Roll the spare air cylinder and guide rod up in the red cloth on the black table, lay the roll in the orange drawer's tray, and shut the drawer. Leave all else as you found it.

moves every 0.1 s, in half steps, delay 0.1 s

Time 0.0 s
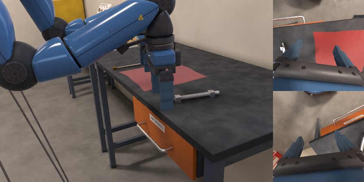C523 R508570395500600500488500599094e435534371 L501579493500600500488500599094e425534475

hold
B501501501
B504504502
B508507505
B512511508
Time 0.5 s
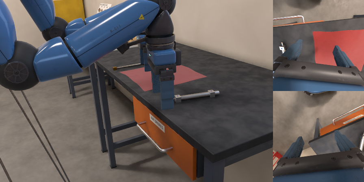C523 R509570397500600500487500599094e437534373 L502578495500600500487500599094e426534477

B516515510
B520518512
B524521514
B526524516
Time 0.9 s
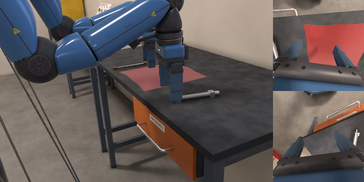C523 R517570411500600500484500599094e446534384 L507578508500600500484500599094e431534488

B528526517
B530528519
B533530520
B534531521
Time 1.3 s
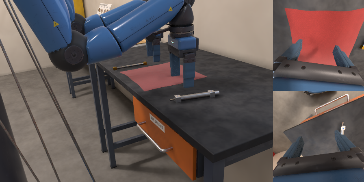C523 R528570433500600500478500598094e459534401 L512578529500600500478500598094e438534504

B535532522
B535532522
B535532521
B534532521
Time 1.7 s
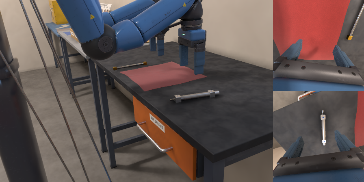C523 R541570459500600500472500596094e473534423 L518579554500600500472500596094e445534524

B533531521
B532530520
B530528519
B528526517
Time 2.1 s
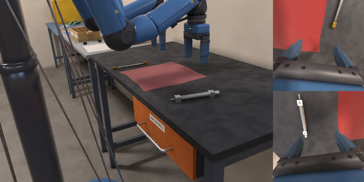C523 R549570481500600500466500594094e482534438 L521579575500600500466500594094e449534538

B526523516
B523520514
B519517511
B515514509
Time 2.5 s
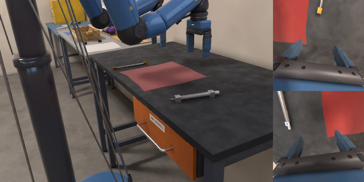C523 R555571502500600500462500592094e492534458 L523579594500600500462500592094e454534556

B511510507
B507506505
hold
hold
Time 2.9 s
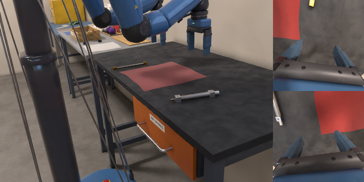C523 R557570508500600500460500592094e494534463 L523579599500600500460500592094e455534560

hold
hold
hold
hold
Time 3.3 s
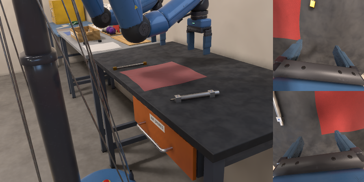C523 R557570507500600500460500592094e494534463 L523578598500600500460500592094e455534560

R484508473500504500462 L470504486500502500460
R468516440500510500500 L438506466500506500460
R456520419500512500500 L419506453500508500460
R452520412500514500500 L412506449500508500500
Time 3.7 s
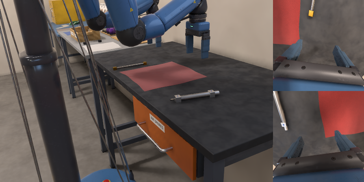C523 R552573497500600500466500594093e486537456 L513580593500600500464500593090e444537554

R450522411500514500500 L407508450500508500460
R452524414498514500500 L409512452500508500470
R455526417498514500500 L413512453500506500500
R455524417500514500500 L415512454500508502500
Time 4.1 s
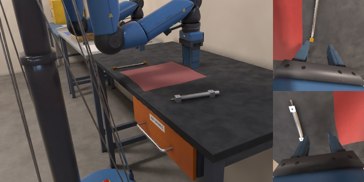C523 R541579477500600500476500597056e470539446 L493582581501600500469500595047e424539543

R455524415500512500500 L413510453500508502500
R455522418498512501500 L415508454500508500500
R463518433498510500500 L431508462500506500500
R475512452498508500500 L453506474
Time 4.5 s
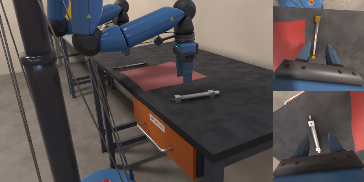C523 R532583460500600501485499599056e455537443 L475584572501600500475500597045e406535533

R487508476 L476504488
L494502499
hold
hold
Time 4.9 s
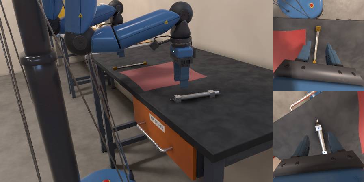C523 R531584457500600500487500599056e452537443 L472584570500600500475500597045e402534531

R494526500500498500500 L495528495500498500500
R485552502500494500500 L488554489500494500500
R483560502500494500500 L488558489500492500500
R489552503500494500500 L494552492500492500500
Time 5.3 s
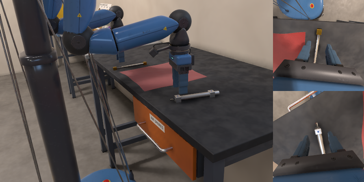C523 R528593457500600500484500599056e450536443 L470593568500600500471500596045e400533530

R493546502 L497546495
R498536501 L499536498
R500520500 L500520500
hold
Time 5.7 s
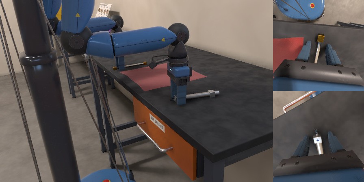C523 R528601457499600500482500598056e450536442 L470601568499600500469500595045e400533530

hold
R500500500
hold
R500500500500500500460 L500500500500500500460
R500500500500500500460 L500500500500500500460
R500500500500500500460 L500500500500500500460
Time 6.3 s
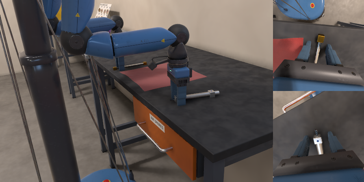C523 R527601457500600500482500598056e449536442 L470601568500600500469500595045e400533530

hold
R500500500500500500460
R500500500500500500464 L500500500500500500467
hold
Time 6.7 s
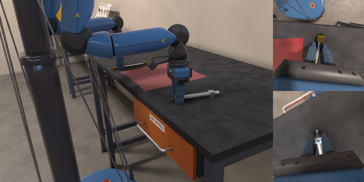C523 R527601457500600500482500598022e449536443 L470601568500600500469500595011e400533530

hold
R503478505 L504484499
R503442513 L509452498
R505432520500492500500 L515436498500506500500
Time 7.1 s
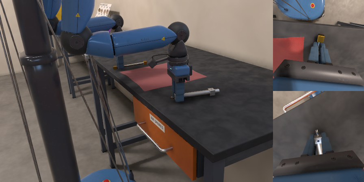C523 R528598458499600500482500598021e450536442 L470599568500600500469500595009e400533530

R508452525500480500500 L523448498500514500500
R512474528500470500500 L527468501500522500500
R515486529500464498500 L527482501500530500500
R516494527500462500500 L526492502500534498500
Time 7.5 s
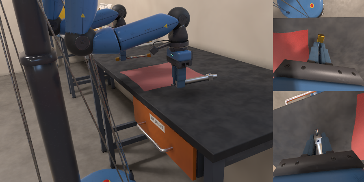C523 R530588464500600499465500594021e453537441 L475589567499600500482500598009e403534533

R514498528500462500500 L526496502499534498500
R513498530502462499500 L529496501499532498500
R515498531502462499500 L529498501500532500500
R515498531500464500500 L528498503500534500500
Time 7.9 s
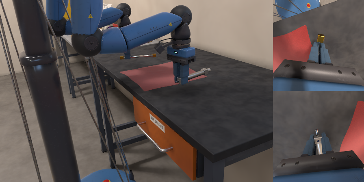C523 R533588470500600500439500580021e458538442 L481588568500600500508500600009e407536536

R515498531500464500500 L528498503500534498500
R515498531500462500500 L528498503500532498500
R513498530500462500500 L526498502500532500500
R513498530502462499500 L529498501500534500500
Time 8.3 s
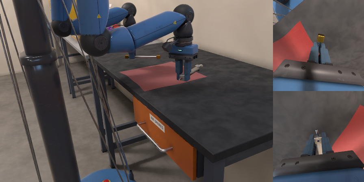C523 R536588478500600499417500556021e465539444 L488588569500600500536500593009e414538540

R515498529502462499500 L529498501500534498500
R515498531500462500500 L528498503500532498500
R513498530500462500500 L528498503500532500500
R515498531502462500500 L528498503500534500500
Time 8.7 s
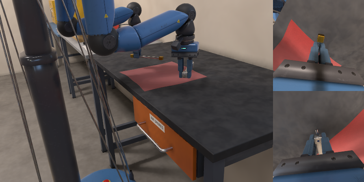C523 R539588484500600499404500529021e470539446 L495588569500600500559500581009e420538543

R515498531502464500500 L529498501498534500500
R513498530500464498500 L527498501499532498500
R513498530500462498500 L527496501500532498500
R513496530502462500500 L525496500500534500500
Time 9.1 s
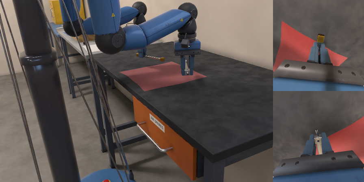C523 R543588491500600499400500501021e475539449 L501588570500600500578500563009e425539545

R513496530502462500500 L525498498500534500500
R511498530502462500500 L527500492500532500500
R509500531502462499500 L528498486500530498500
R501500544500470498500 L531498467499522498500
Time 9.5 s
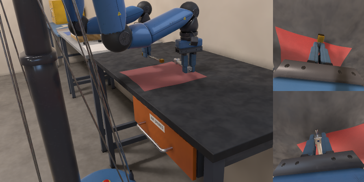C523 R545588498500600500404500471021e480538453 L507588568500600500591500542009e431539546

R492498566500480500500 L538500437
R479500583502490500500 L538504423
R469506591 L532512423
R470518579502500500500 L524524438
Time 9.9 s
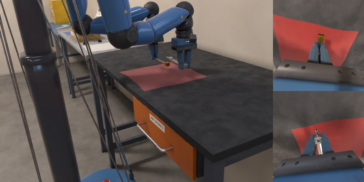C523 R541589515501600500407500462021e484537459 L515589553500600500592500538009e436539546

R478536554 L514538462
R486548530 L507544479498500500500
R492552515 L503546488
R497540505 L501534494
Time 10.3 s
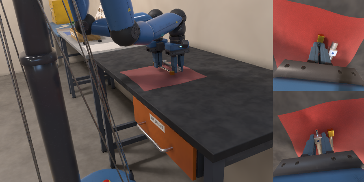C523 R537597523500600500407500462021e485536462 L517598548500600500593500538009e437538546

R500518502 L500514498
R500502500
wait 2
R500500500500500500510 L500500500500500500510
R500500500500500500509 L500500500500500500509
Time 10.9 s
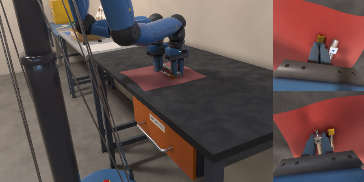C523 R537601524500600500407500462021e485536463 L517601547500600500593500538009e438538546

hold
hold
hold
hold
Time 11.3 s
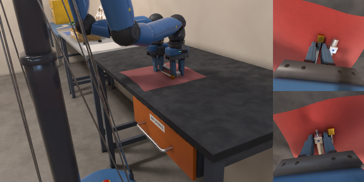C523 R537601524500600500407500462030e485536463 L518601547500600500593500538018e438538546

R500484500 L502480500
R502454500 L507446506
R518446501 L527438523
R549460500 L558464548
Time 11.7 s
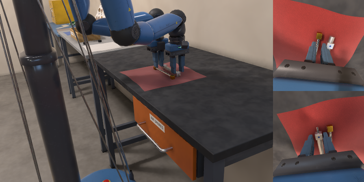C523 R538595524500600501407501462030e485536463 L519594549501600500593500538018e438538546

R573482504 L580490566
R585500507 L587500571
R572516508 L576512560
R546528507 L554530538
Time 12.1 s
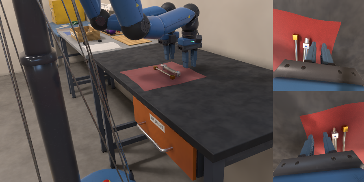C523 R554592525500600500407500463030e494533469 L536591563500600499592500538018e454535549

R519526505 L529532517
R504510501 L509514504
hold
hold
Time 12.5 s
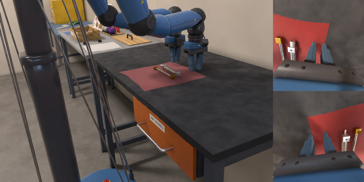C523 R558596526500600500407500462030e499531472 L541596567500600499593500538018e463532552

hold
L500502500
hold
R500500500 L500502500
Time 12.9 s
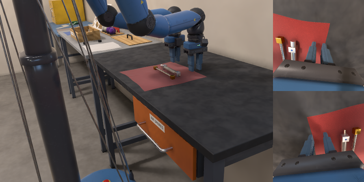C523 R558596526500600500407500462030e499531472 L541597566500600500593500538018e463532552

R500500500
hold
hold
hold
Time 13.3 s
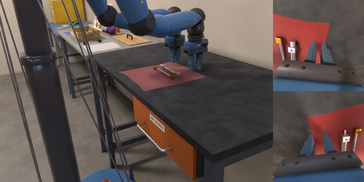C523 R558596526500600500407500462030e499531472 L541597566500600500593500538018e463532552

R496512499500500500515 L495512497501500502527
R492526498 L489522493
R493528496 L489524493500500500500
R496520499 L495520497
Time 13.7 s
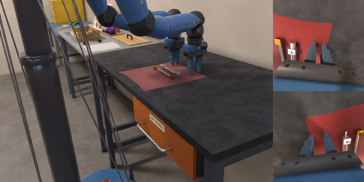C523 R557600526500600500407500462039e499531472 L540600566499600500593501538020e462532552

R498512500 L498512500
hold
hold
hold
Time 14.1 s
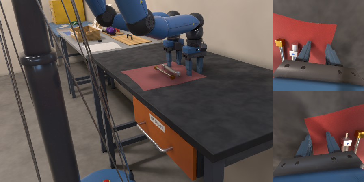C523 R557601525500600500407501462045e499531472 L540601565500600500593500538044e462532552

hold
hold
R500508498500500500492 L500508502500500502492
L499506504
R500506498500500500492 L499506504500500500492
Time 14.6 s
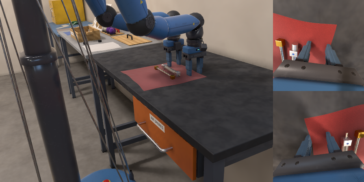C523 R557601525500600500407500462045e499531472 L540601565500600500593500538044e462532552

hold
R500506498500500500492
L500506502500500502492
R500506498498500500492
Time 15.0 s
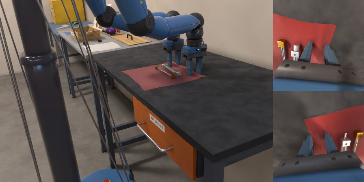C523 R557601525500600501407500462037e499531472 L540601565500600500593500538029e462532552

L500506502500500502492
hold
R500506498500500500492 L498506501502500500492
L498504501
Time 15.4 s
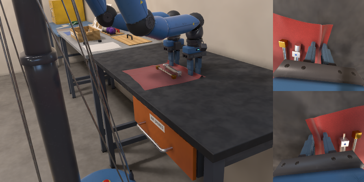C523 R557601525500600500407500462023e499531472 L540601566500600500593500538014e462532552

R500504498500500500492 L498502500500500502494
R500502498
R500502498500500502494 L500502502500498502497
hold
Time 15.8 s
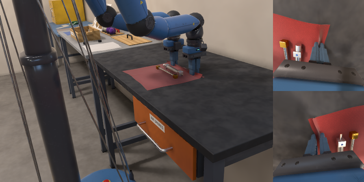C523 R557601525500600500407500462008e498531472 L540601566500600500593500538002e462532552

R500502500500500500497 L500500502500500500500
hold
hold
hold
R502502499500500500497
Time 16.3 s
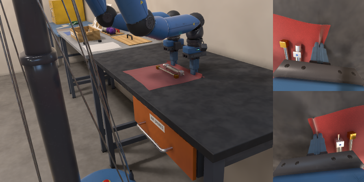C523 R557601525500600500407500462002e499531472 L539601566500600500593500538002e462532552

R497490497501496496500 L495488497503498497500
R489470495503492488500 L487468493505492489500
R476460490507492481500 L474456487509490482500
R465462485510496478500 L462460480510494478500
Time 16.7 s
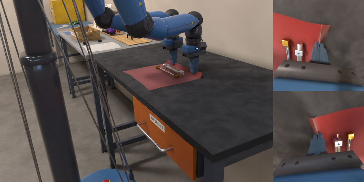C523 R556597525506600502409506459002e492534467 L538597565505600503591494542002e453535550

R457472481512498476500 L452468476510500476500
R453478480511498474500 L450476477511500474500
R455488481511500472500 L452488478513500474500
R457500481513500472500 L454500478513500472500
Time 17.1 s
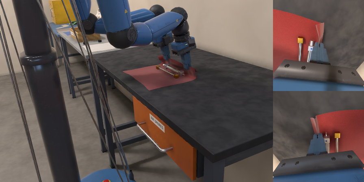C523 R546591520524596511413527459002e477538453 L528590560523597511587474542002e432539546

R457508481514500470500 L454510478514500470500
R457512481514500470500 L452514480514500470500
R461512482513500474500 L455514481511502474500
R468510486512500478500 L463514482508502477500
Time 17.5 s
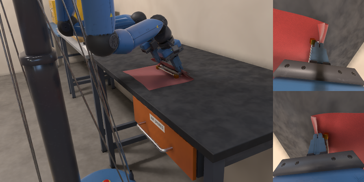C523 R538592517542589519420546462002e467538440 L519592556541589520581455538002e415538546

R480506491508500485500 L476510488506500485500
R493504496
L500502500
L502502500500500500500
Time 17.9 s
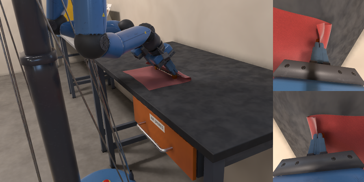C523 R533594514551582524425557465002e463537432 L513594553551583524575444535002e405536548

hold
hold
hold
R498500500
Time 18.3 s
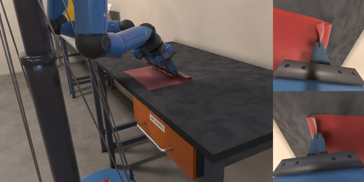C523 R534594514551583524425556465002e463537432 L513594553551583524575444535002e405536548

R499500498 L498498500
R499500498
hold
hold
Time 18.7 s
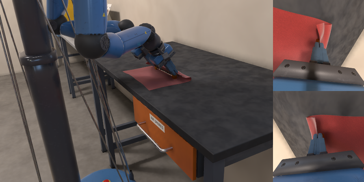C523 R533594514551583524425556465002e462537432 L513594553551583524575444535002e404536548

R498498500500500500520 L500500502500500500520
hold
R500500500
hold
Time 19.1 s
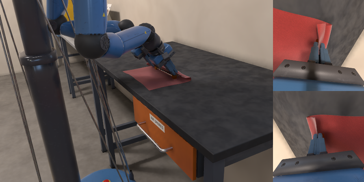C523 R533594514551583524425556465010e462537432 L513594553551583524575444535022e404536548

hold
hold
R483500494497500503500 L484500492499500504500
R448502479495500513500 L448500477494500515500
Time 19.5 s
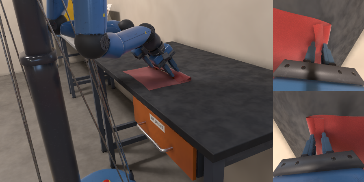C523 R532594513550583523425555465022e462537431 L512594552550583524576445535022e404535549

R429500472491500520500 L431500470490500524500
R436500476487500528500 L444500478486500530500
R451500483485500533500 L458500485485500533500
R460498488485500535500 L466498489485500533500
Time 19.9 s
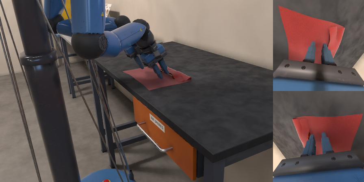C523 R518594508533593515416537461022e462536428 L499594547531594515585465540022e402535549

R464498489485500535500 L465498491483500533500
R464500489485500535500 L463498491483500533500
R462502486485500533500 L460502488486500532500
R461508484487500528500 L463510484489500526500
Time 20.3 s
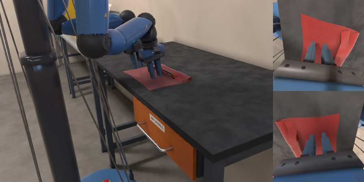C523 R510594505508600504410509458022e464538434 L491594545508600504590491542022e406536547

R470510488491500518500 L472512487491500518500
R485508494 L485506494496500509500
R497502497
hold
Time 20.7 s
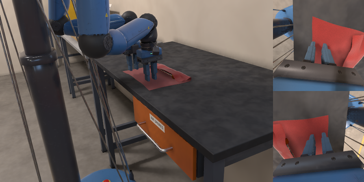C523 R506596503501600500409501458022e464538435 L487595543500600500590500543022e408536546

hold
hold
hold
R502500500 L502500500
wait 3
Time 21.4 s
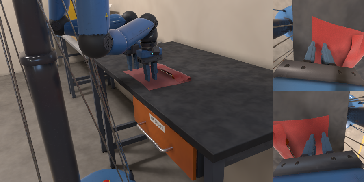C523 R506596503500600500409501458022e464538435 L488595543500600500590500543022e408536546

R496512499500500502523 L504512501500500500523
R494526499 L506524501
R496528499 L504528501
R498522500 L502522500
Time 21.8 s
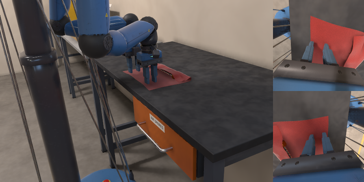C523 R506600503500600500409500458039e464538435 L488600543499600500590501543044e409537546

L500512502
hold
R500504500
hold
hold
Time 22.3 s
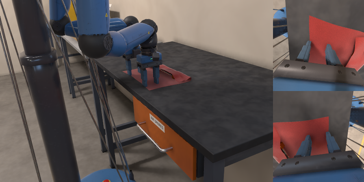C523 R506601503500600500409500458045e464538435 L489601543500600500590500543045e409537546

hold
R500504498500500500492 L498502501500500500492
R500506498
R500506498500500500492 L498504501500500500492
R501506496500500500492
L500504502502500500492
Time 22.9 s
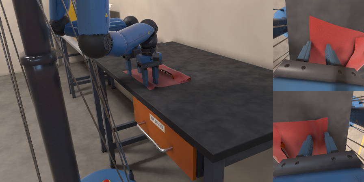C523 R506601503500600500409500458037e464538435 L488601544500600500590500543037e409537546

R500506498498500500492
L500504502500500500492
R500506498500500500492
L500504502500500500492
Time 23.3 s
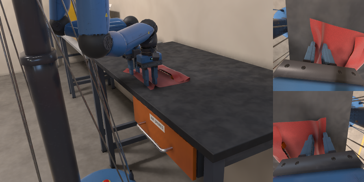C523 R506601503500600500409500458029e464538435 L488601544500600500590500543022e409537546

R500506498500500500492
R500504498 L500502500501500502494
R500502498500500500494 L500500500
L498500501500500500497
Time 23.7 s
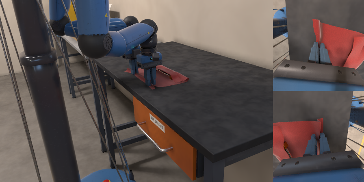C523 R505601503500600500409500458007e464538435 L488601544499600500590501543006e409537546

R500500498500500500497 L498498501
L498498500
hold
L500500500500500500497
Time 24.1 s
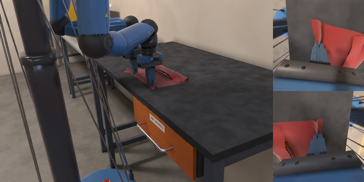C523 R506601503500600500409500458002e464538435 L488601544500600500590500543002e409537546

R500500498498500500497
hold
hold
R476486490 L476486490
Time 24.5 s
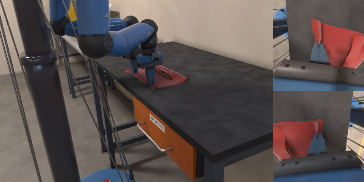C523 R506601503500600500409500458002e464538435 L488601544500600500590500543002e409537546

R453472480 L456472479
R453462480 L452464478
R470458486500498502500 L463460482500500502500
R509462504499498504500 L502464500499500504500
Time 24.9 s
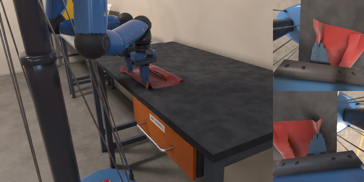C523 R498594499500600500409500458002e462536428 L480595540500600500590500543002e401534549

R546470522499500506500 L543472519499500506500
R564474531 L563476528497500505500
R568476532497500503500 L565478529497500505500
R567484529496500507500 L563484528499500506500
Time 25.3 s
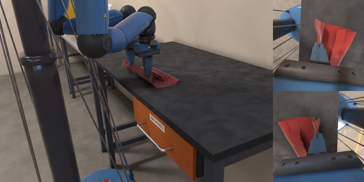C523 R505588503497600499410497457002e465538436 L487589543497600498590504543002e409537546

R563492528496500509500 L559492527498500508500
R561500528493500513500 L557500527498500510500
R561508528492500515500 L559508527495500511500
R561518528492500516500 L559516527495500513500
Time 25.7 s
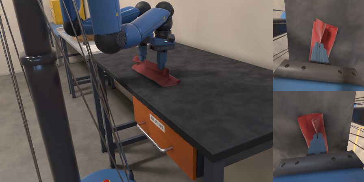C523 R521587510488599494410487458002e479538455 L502587550489599496590511542002e432539546

R557526527491500520500 L556522524494500517500
R553532526488500524500 L552530523490500522500
R548534522487500528500 L547534520488500524500
R539530516490500524500 L535530515491500520500
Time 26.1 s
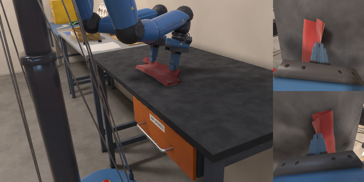C523 R532592516474596487414471459002e491534467 L512592555477597490588525541002e447537548

R528524511494500517500 L526522513494500517500
R513512505496502509500 L513510507496500509500
hold
hold
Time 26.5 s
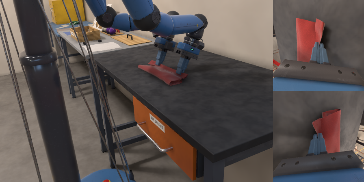C523 R539597519460590481419456462002e504527477 L519597558465592484583539539002e461532552

hold
R500500500
hold
hold
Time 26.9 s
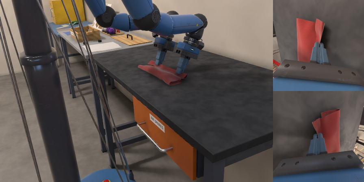C523 R538597519461590482418457462002e504527477 L518597558465592484584538539002e461533552

hold
hold
R498500500500500500528 L498498500500500500528
R498500500
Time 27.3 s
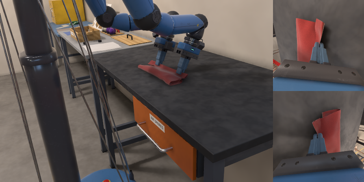C523 R539597519461590482418456462002e504527477 L518597558465592484584538539002e461533552

L500500500
hold
hold
hold
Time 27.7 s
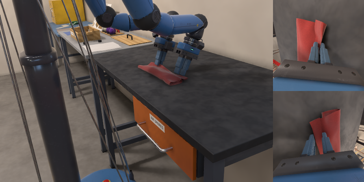C523 R539597519461590482418456462030e504527477 L518597558465592484584539539022e461533552

R502498500 L502498500
R520492509504500491500 L521494507501500496500
R542486521509500480500 L543486517504500491500
R534472519513500474500 L535474515508500484500
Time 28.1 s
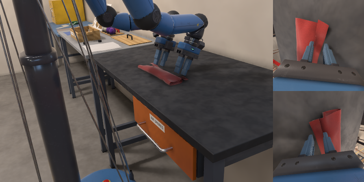C523 R540597520463591483417459461030e504527477 L520596558466593484584537539030e462532552

R511456507514498470500 L513460505510500476500
R490452491514498468500 L490456500513500474500
R480456481514498470500 L478456499513498472500
R478472472517490475500 L467466506512490478500
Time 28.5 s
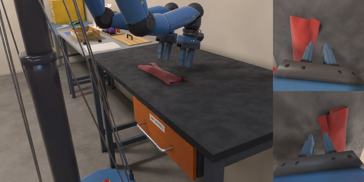C523 R544587521486599494411485457030e493534468 L524588560484598493589518542030e453535550

R482488467517480482500 L461478515509480488500
R485500463516476485500 L458490527508474494500
R485506461516474485500 L454500534505472495500
R482508458518474486500 L450502535505472495500
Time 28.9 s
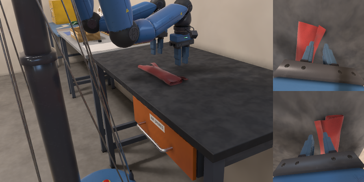C523 R540585513500600506417504444030e480538455 L515583564494600498583506556030e440538548

R480506458518474486500 L447502532507470496500
R478506457517476484500 L447500532507470496500
R480506458517476484500 L451500531507474496500
R484504465514480487500 L461502525505478495500
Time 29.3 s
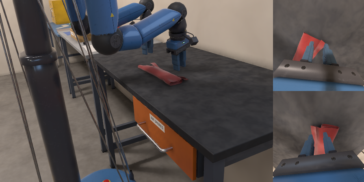C523 R536587504509598520431521431030e466539443 L504584572498600502568500573030e429539546

R490504475510486492500 L472502520505484497500
R495502488505492495500 L486500513502490499500
L495500505
R502500500
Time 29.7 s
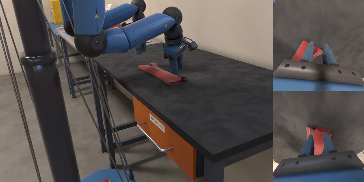C523 R534587500512595528439529426030e460538439 L498584575500600504560497580030e425539544

hold
L500500500
B499501496
B496503487
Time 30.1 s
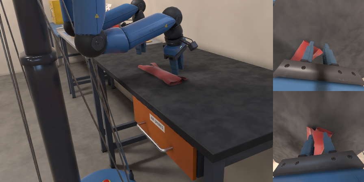C523 R534587500512595528439529426030e460538439 L498584575500600504560497580030e425539544

B494505477
B491507467
B489510457
B487512448
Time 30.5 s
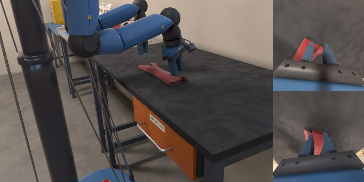C523 R531587492514595526433529431030e451538438 L502584571500600504566497575030e426539546

B485514440
B483515434
B482517429
B481518425
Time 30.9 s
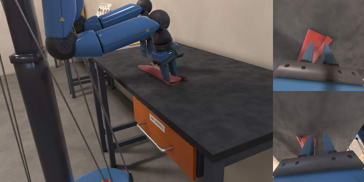C523 R523587479519595524423529443030e437538438 L507584561501600504578497563030e428539549

B481519422
B481519422
B481518422
B481517424
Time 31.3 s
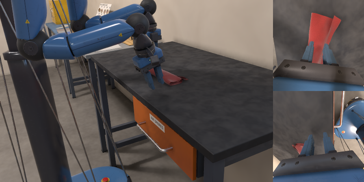C523 R505587461524595518411529465030e409538445 L511584544502600504591497540030e432539553

B482517427
B483516433
B485514439
B487512447
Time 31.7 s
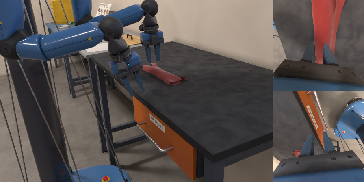C523 R487587449528595512406529485030e391538455 L511584530503600504598497520030e436539555

B488511455
B490508464
B493506474
B497503485
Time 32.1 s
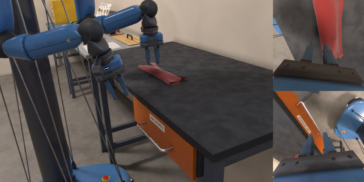C523 R477587445529595509404529497030e383538460 L510584522503600503600497508030e438539556

hold
hold
hold
hold
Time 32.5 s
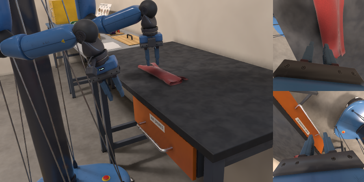C523 R475587444529595508404529499030e381538462 L510584520503600503600497505030e439539556

hold
R510524509500490492506 L496500517500494498538
R521552516500482484500 L496502532499488496500
R526568521500476477500 L496506542500484494500
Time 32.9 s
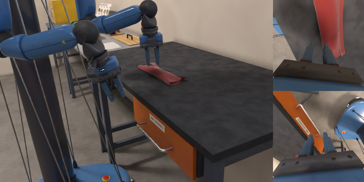C523 R476589445531595509405532496030e381538462 L510584521504600503600496507030e438539557

R529572524498474475500 L496506549500480494500
R531574524498474475500 L493506552500480494500
R531574524500472475500 L495506552500480494500
R533576525500476477500 L495506554501480494500
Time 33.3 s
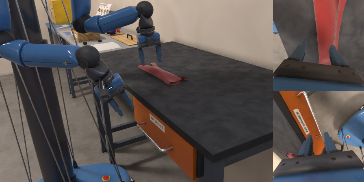C523 R483607450546587517416549477036e382538462 L508586533508600503597491523068e429538559

R537576524499482481500 L493506552501480494500
R540570520499488487500 L494504548501480494500
R539562516 L496504542501482494500
R533552515 L498504534501488494500
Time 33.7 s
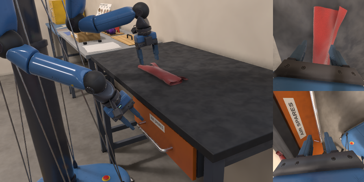C523 R491623455553581523426558467036e393539458 L507587544512599505592487537068e422536559

R526540513 L498502524501492496500
R515522506 L497500512
L499500504500498500500
hold
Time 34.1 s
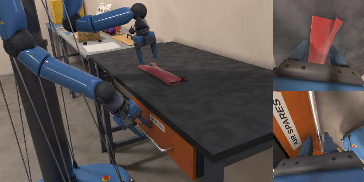C523 R496630457553581523426558467036e399539457 L506587548514599506590485542068e420536558

R500500500
R500500500500500500474
hold
hold
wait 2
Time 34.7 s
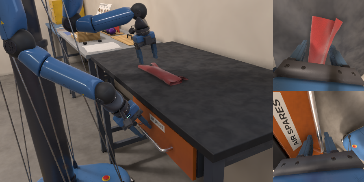C523 R496630457554581523426558467030e399539457 L506587548514599506589485542068e420536558

hold
hold
R506494501500502500497
R500494500
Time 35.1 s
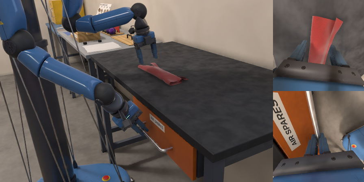C523 R495631457553582523425558467012e399539457 L506587548514599506589485542068e420536558

R474496489499500506500
R440496475495500513500
R412496464493500519500
R403498459491500520500
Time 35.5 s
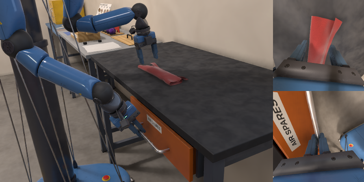C523 R487631454547586521422552466012e391539459 L507588549513599506589485542068e420536558

R403498459490502522500
R403498459490502522500
R407500460490500522500
R410500463493500521500
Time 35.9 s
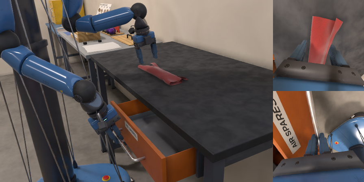C523 R469631446535592515415538463012e383538462 L506587548514599506589485542068e420536558

R423500468494502517500
R442500475494502515500
R467500485
R487500495
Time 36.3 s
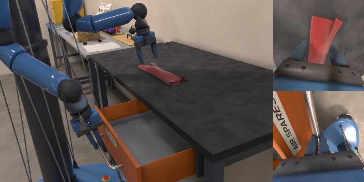C523 R452631438523597510411525461012e377537468 L506587549514599506589485542068e420536558

hold
hold
R498500500500500502524
hold
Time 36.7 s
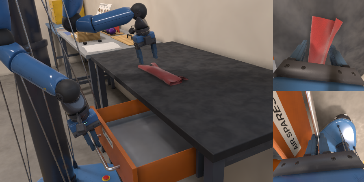C523 R451631438522597509411524461012e377537468 L506587549514599506589485542068e420536558

hold
hold
hold
hold
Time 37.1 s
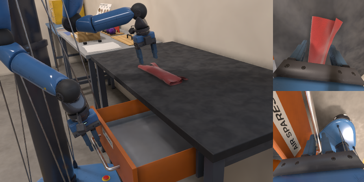C523 R451631438522597509411524461028e377537468 L506587548514599506589485542068e420536558

R500494500
R495462497
R489426495499500504500
R490404498495500513500
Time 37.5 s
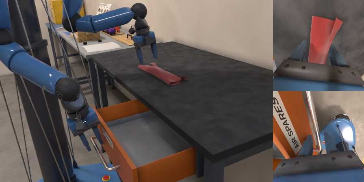C523 R450625437521597509411523461036e374536470 L507587548513599506589485542068e420536558

R497398503491500520500
R517404521493500519500
R540416539497500512500
R558434556500500502500
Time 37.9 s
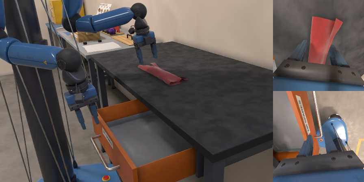C523 R452604441510599504409511460036e373536465 L506587549514599506589485542068e420536558

R569448569503500495500
R572452574506500493500
R572454574504500493500
R574456574504500491500
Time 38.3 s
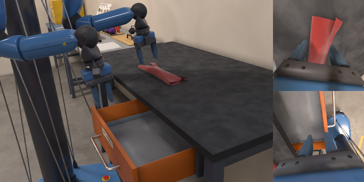C523 R464593453512599505409513461036e378537460 L506587548514599506589485542068e420536558

R576460577506500491500
R576472577
R577482579502498499500
R577492581
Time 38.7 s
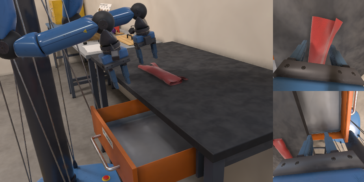C523 R480585470517598507410519461036e391539458 L506587548514599506589485542068e420536558

R575500581500498502500
R575504579
R575506579500498502500
R575506579
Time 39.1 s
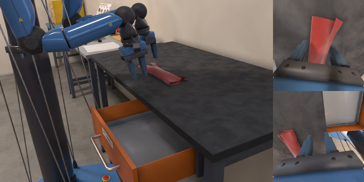C523 R499585489516599507410517460036e416536465 L506587548514599506589485542068e420536558

R575504579500498500500
R575504579500498502500
R572504576
R557502562
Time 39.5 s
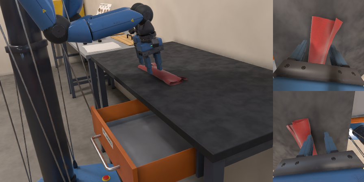C523 R513587505514599506410515458036e430530472 L506587548514599506589485542068e420536558

R541502543502498500500
R521502522
hold
R498498500
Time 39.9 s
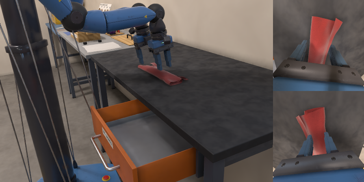C523 R522587515513599506411515458036e441523479 L507587549513599506589485542068e420536558

hold
R500502500500500500532 L500500500
R500508500497500503500 L500508500500500502500
R502514500497500505500 L500514500497500505500
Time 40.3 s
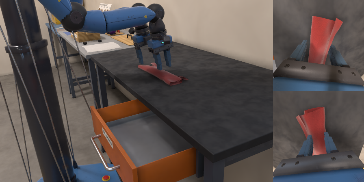C523 R522588515513599506411514458036e442522479 L506588548513599506589485542068e420536558

R502518500497500505500 L502516500496500507500
R500518500497500505500 L500518502498500508500
R498526500498500508500 L500526500497500505500
R500534500498500508500 L500536500497500505500
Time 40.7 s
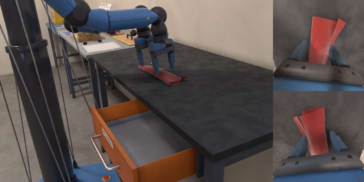C523 R522591515509600504410510457068e445520481 L506591549509600504590490542068e422537557

R500540500497500505500 L500540500499500506500
R502540500497500505500 L500540500499500506500
R500524500 L500524500497500503500
L498510501
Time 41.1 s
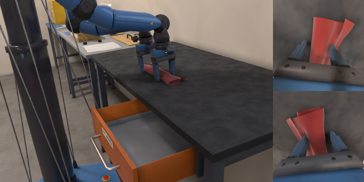C523 R523600515504600502410504457068e452513484 L507599548505600502590495542068e425537557

hold
hold
hold
hold
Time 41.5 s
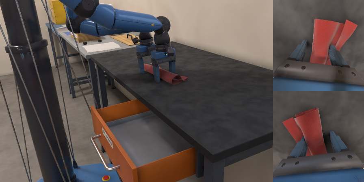C523 R522601515504600502410504457068e452513484 L507601549504600501590496542068e425537556

R500500500500500500495 L500500500500500500495
hold
hold
hold
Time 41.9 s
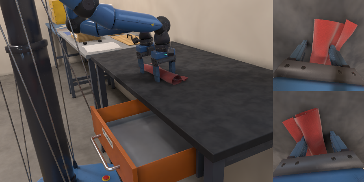C523 R522601515504600502410504457068e452513484 L507600549504600501590495542068e425537557

hold
R500500500500500500495 L498500500500500502495
hold
R500498500500500500495 L500500500500500500495
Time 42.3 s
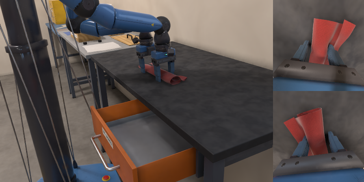C523 R522601515504600502410504457058e452513484 L506600549504600501590496542058e425537556

hold
R500500500500500500495 L498502500500500500495
hold
R500500500500500500495 L500500500500500500495
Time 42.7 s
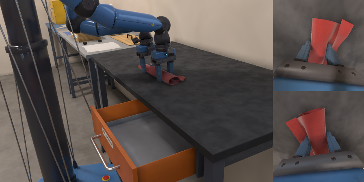C523 R522601515504600502410504457048e452513484 L506600549504600501590496542048e425537556

L500500500
R500498500500500500495 L500502500500500502495
hold
R500500500500500500495 L500502500500500500495
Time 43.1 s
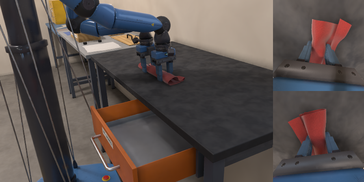C523 R522600515503600502410504457041e452513484 L507600549504600501590496543040e425537556

hold
R500500500500500500495 L498502500500500502495
hold
R498502500 L498500500500502500500
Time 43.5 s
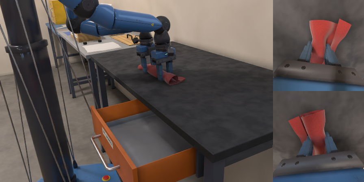C523 R522601515504600502409504458037e452513484 L506601548503600501590497544037e425537556

L500498500502502499505
R500498500500498500495
hold
hold
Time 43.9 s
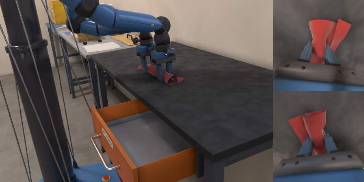C523 R522601515504600502409504458037e452513484 L506601549503600502590496544037e425537557

hold
hold
L500500500500504500505
R500498500500498500505
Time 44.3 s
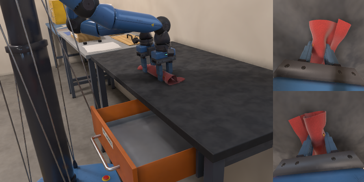C523 R522601515504600502409504458037e452513484 L507601549503600502590496543037e425537557

hold
hold
L498498500500502500500
R500496500 L498496500
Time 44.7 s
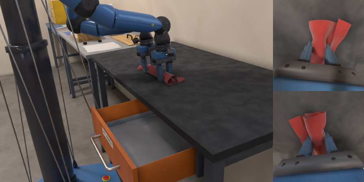C523 R522601515503600502409504458037e452513484 L507601549503600502590496543037e425537556

R498470500500498498500 L498470500501502496500
R495440497501498494500 L495440497501502494500
R489424487502498492500 L489424487504504493500
R482424473504500491500 L482424473504504491500
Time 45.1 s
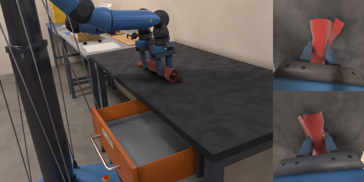C523 R522592515506600503410507458037e447518482 L506592548506600502590493544037e423537557

R476444447504500491500 L476444447504504491500
R471470420504500493500 L472470421504504491500
R468488407504500493500 L470486408504504491500
R469494403502500490500 L471492404504504493500
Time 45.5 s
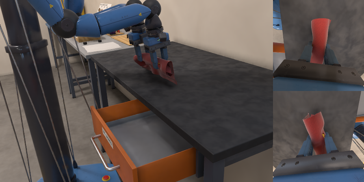C523 R516582498514599507410516459037e431530470 L500582532515599507589484542037e422536566

R469496403502500490500 L471496404502504492500
R467496403502500492500 L469496403502504492500
R465496402502500492500 L467494403502504492500
R465496402502500492500 L467494403502504492500
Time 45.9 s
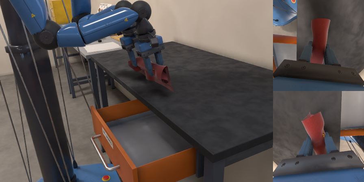C523 R509581477521597509411523461037e418535461 L494581511521597510588477541037e432537567

R464496404504500493500 L468498405504504493500
R466500405504500493500 L468500405504504493500
R464510404501500496500 L464508404
R461518408498500501500 L461516408500504502500
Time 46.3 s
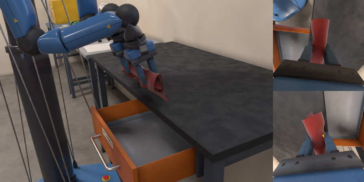C523 R501581456526596512412529462037e408538457 L487581490527596512587471539037e442539556

R459524409497500505500 L459522409497504505500
R456530411496498507500 L458528411496502507500
R456532411496498507500 L458532411498502510500
R458532413494500507500 L458530413496504507500
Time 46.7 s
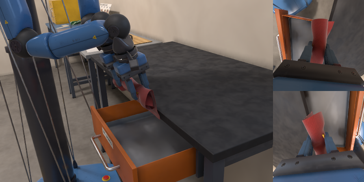C523 R493587436522597510411524462037e404538455 L478588470522597510589476540037e446538541

R463528425494500507500 L463524425496504507500
R471522441497498505500 L471518441497502505500
R484512467 L484510467
R494504490 L494502490
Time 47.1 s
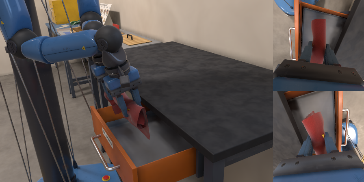C523 R487592423519598509410521461037e404538453 L472592457519598508589480540037e447536531

hold
L501498502500504500500
hold
hold
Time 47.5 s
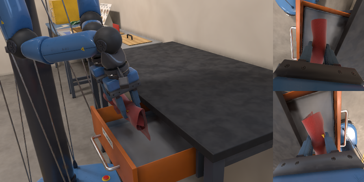C523 R487592423519598508410520462037e404538453 L472592457518598508590480539037e447536531

hold
hold
hold
hold
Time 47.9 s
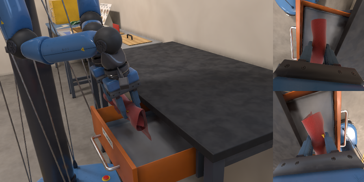C523 R487592423519598508410520462037e404538453 L472592457518598508590480539037e447536531

hold
hold
hold
hold
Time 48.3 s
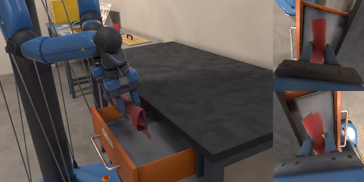C523 R487592423519598508410520462037e404538453 L472592457518598508590480539037e447536531

hold
hold
hold
hold
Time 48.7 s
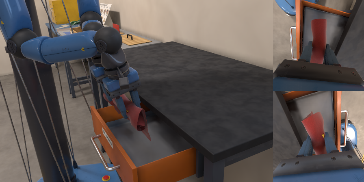C523 R487592423519598508410520462037e404538453 L472592457518598508590480539037e447536531

hold
hold
hold
hold
hold
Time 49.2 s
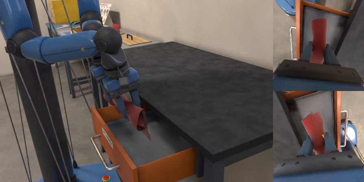C523 R487592423519598508410520462037e404538453 L472592457518598508590480539037e447536531

hold
hold
hold
hold
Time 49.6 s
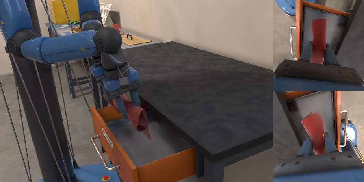C523 R487592423519598508410520462037e404538453 L472592457518598508590480539037e447536531

hold
hold
hold
hold
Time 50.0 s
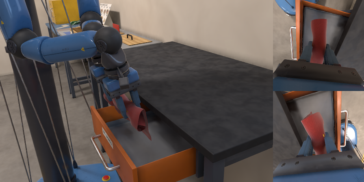C523 R487592423519598508410520462037e404538453 L472592457518598508590480539037e447536531

hold
hold
hold
hold
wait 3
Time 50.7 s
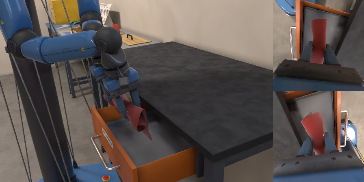C523 R487592423519598508410520462037e404538453 L472592457518598508590480539037e447536531

hold
hold
hold
hold
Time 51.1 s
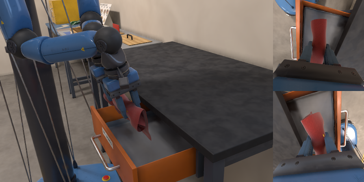C523 R487592423519598508410520462037e404538453 L472592457518598508590480539037e447536531

hold
hold
hold
hold
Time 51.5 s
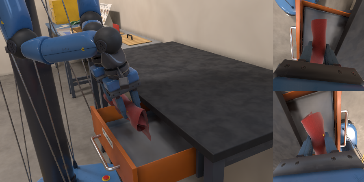C523 R487592423519598508410520462037e404538453 L472592457518598508590480539037e447536531

hold
hold
hold
hold
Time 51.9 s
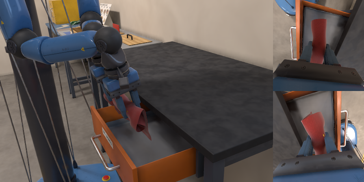C523 R487592423519598508410520461037e404538453 L472592457518598508590480539037e447536531

hold
L498498501500504500505
hold
R500498500500498500505
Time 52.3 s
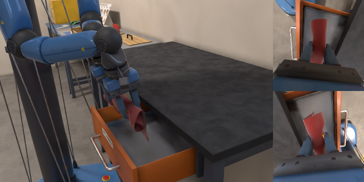C523 R487592423519598508410520461036e404538453 L472592457518598507590480539037e447536531

hold
L500498500
hold
hold
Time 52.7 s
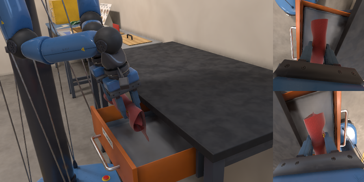C523 R486592423518598508410520462036e404538453 L472592457519598507590480539037e447536531

hold
hold
hold
hold
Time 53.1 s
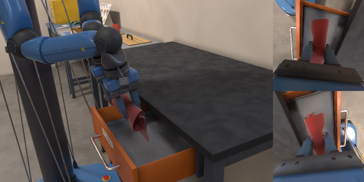C523 R486592423518598509410520461036e404538453 L472592457518598507590480539036e447536531

hold
hold
hold
R500534500497498503500 L500534502500502502500
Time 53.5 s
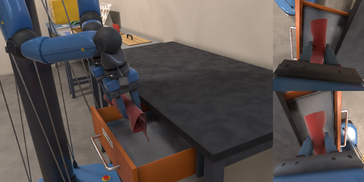C523 R486592423519598509410521462036e404538453 L472592457519598508590480539037e446536531

R504570501497498505500 L501572502499502504500
R506590501497500505500 L505590503499502506500
R508592502497498505500 L508594502499502506500
R513584505497498505500 L511586505499504506500
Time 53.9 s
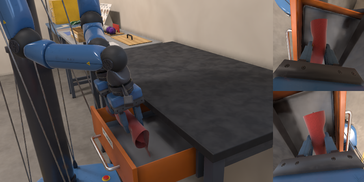C523 R487608423515599507409516462036e406538452 L473608457515599507590483539037e447535530

R518572509497498505500 L516574508497502505500
R524564510495498503500 L522564512497502505500
R528556513497498503500 L528558513497504505500
R524546510497498505500 L524548510497504505500
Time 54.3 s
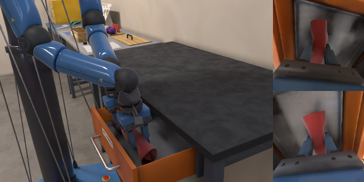C523 R493626425511599505409512461036e418535449 L478626459511599505591488539037e451534526

R521538507 L518538509
R515532506497498503500 L515532506499502504500
R511526505 L511528505
R505514503 L505516503
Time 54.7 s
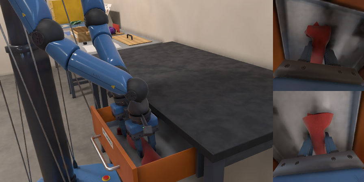C523 R496634427508600503408508461036e429531447 L482634461508600504591491540037e454532522

hold
hold
hold
hold
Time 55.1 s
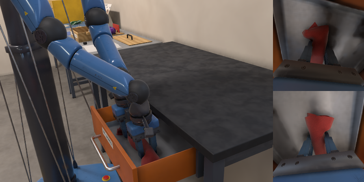C523 R496634427508600503408509461036e429531446 L482634461508600503591491540037e454532522

hold
hold
hold
R500500500500498500514 L500500500500500502514
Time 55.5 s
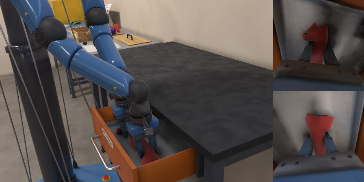C523 R496635427508600503408508461036e429531446 L482634461508600504591491540036e454532522

hold
hold
L498500500
hold
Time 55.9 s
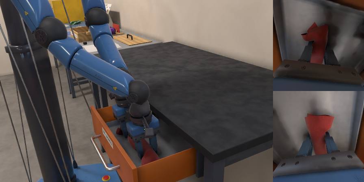C523 R496635427508600503408508461050e429531446 L482635461507600503591492541047e454532522

hold
R500490500 L500492500
R496464499 L498468500
R492440498 L494444499
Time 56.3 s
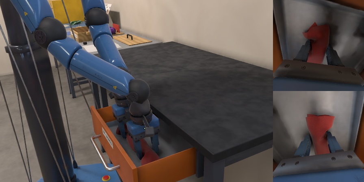C523 R496631427508600503409508460050e426532447 L482632461507600503591492540050e453533524

R490426498 L490432498500500498500
R484416496500500498500 L488426497
R479406493503500497500 L485416494501500496500
R469404490503500497500 L483408496
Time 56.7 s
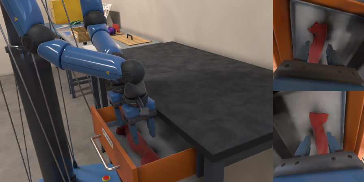C523 R493613426510599504409510460050e415536451 L479615460509600503591491540050e450535531

R445422488504500493500 L485406511503500497500
R421448486505500489500 L490412532503500495500
R404478488505500487500 L497428559
R397498491505500487500 L505444580503500497500
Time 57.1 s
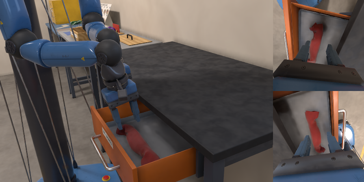C523 R478601423517598507410519461050e397539456 L477597467512599504591488539050e446538541

R395506490505500489500 L509452589
R403508490505500489500 L510458585
R421508493504500491500 L508468568502500499500
R444506492501500494500 L507480547503500497500
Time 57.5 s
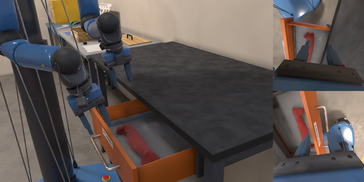C523 R457602421526596511412528462050e383538468 L478587484513599505591486539050e442539555

R472504495500500498500 L504490524
hold
R500500500
hold
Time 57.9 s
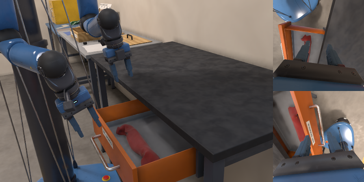C523 R454603420527596512412530462050e382537470 L479586487514599506591485539050e441539557

R500508500500500500470
R501532502
R505554503
R511562505
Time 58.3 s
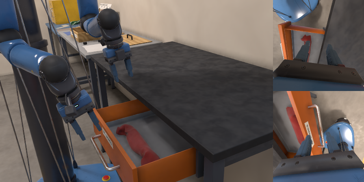C523 R454607420527596512412529462038e383537470 L479586487514599506591485539050e441539557

R519556507
R530536512500500498500
R539516516
R547506518501500496500
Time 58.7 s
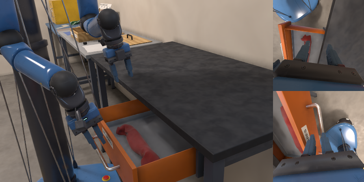C523 R459618422528595512413530462020e385538466 L479586487514599506591485539050e441539557

R554502524501500494500
R571500530504500491500
R586502536505500487500
R597502541506500485500
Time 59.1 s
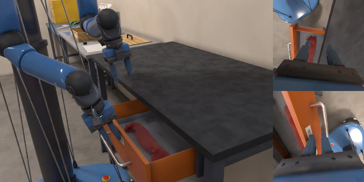C523 R475619429534593514415536463020e391539460 L478586487514599506591485539050e441539557

R599500541508500485500
R599500541508500485500
R592500537506500485500
R577500532505500487500
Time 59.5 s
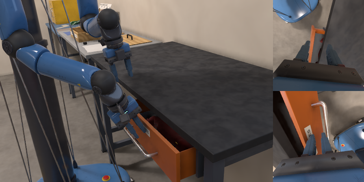C523 R494619438542589518418546465020e399539456 L479586487514599506591485539050e441539557

R556498522504500491500
R539498516502500492500
R528498511501500494500
R517500506
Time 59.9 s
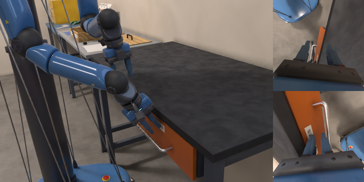C523 R504619442547586520421551466019e407538454 L478586487514599506591485539050e441539557

hold
hold
hold
hold
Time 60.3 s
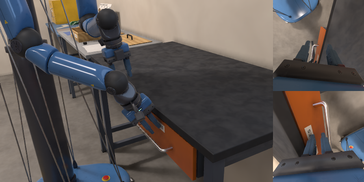C523 R504619442547586520421552466018e407538454 L478586487514599506591485539050e441539557

R485496492500500502540
R455488481498500508540
R436468476496500509540
R434444475496500509540
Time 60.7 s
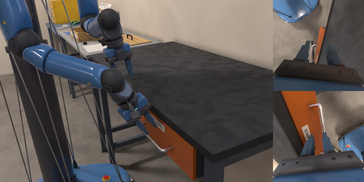C523 R497615439544588519419548465040e401539456 L479586487514599506591485539050e441539557

R434434475498500510530
R440436475498500508500
R453448480496500507500
R467460485
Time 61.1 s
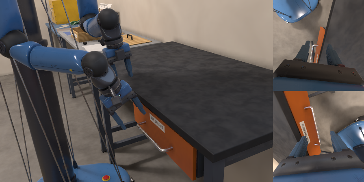C523 R486603434540590517417543464070e393539459 L478586487514599506591485539050e441539557

R481478493499500504500
hold
hold
hold
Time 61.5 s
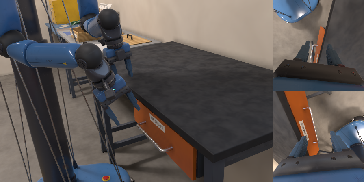C523 R482599433538591516416541464070e390539460 L479586487514599506591485539050e441539557

hold
hold
hold
hold
hold
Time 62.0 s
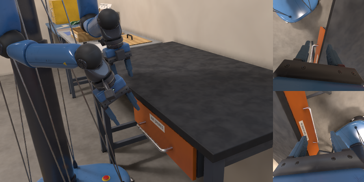C523 R482599433538591516416541464070e390539460 L479586487514599506591485539050e441539557

hold
hold
hold
R500500500
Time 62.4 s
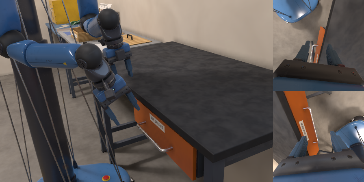C523 R482599433537591516416541464070e390539460 L479586487514599506591485539050e441539557

hold
hold
hold
hold
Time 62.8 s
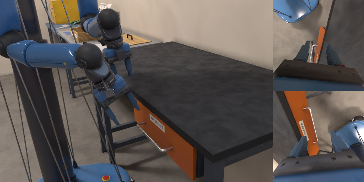C523 R482599433537591516416541464070e390539460 L479586487514599506591485539050e441539557

done
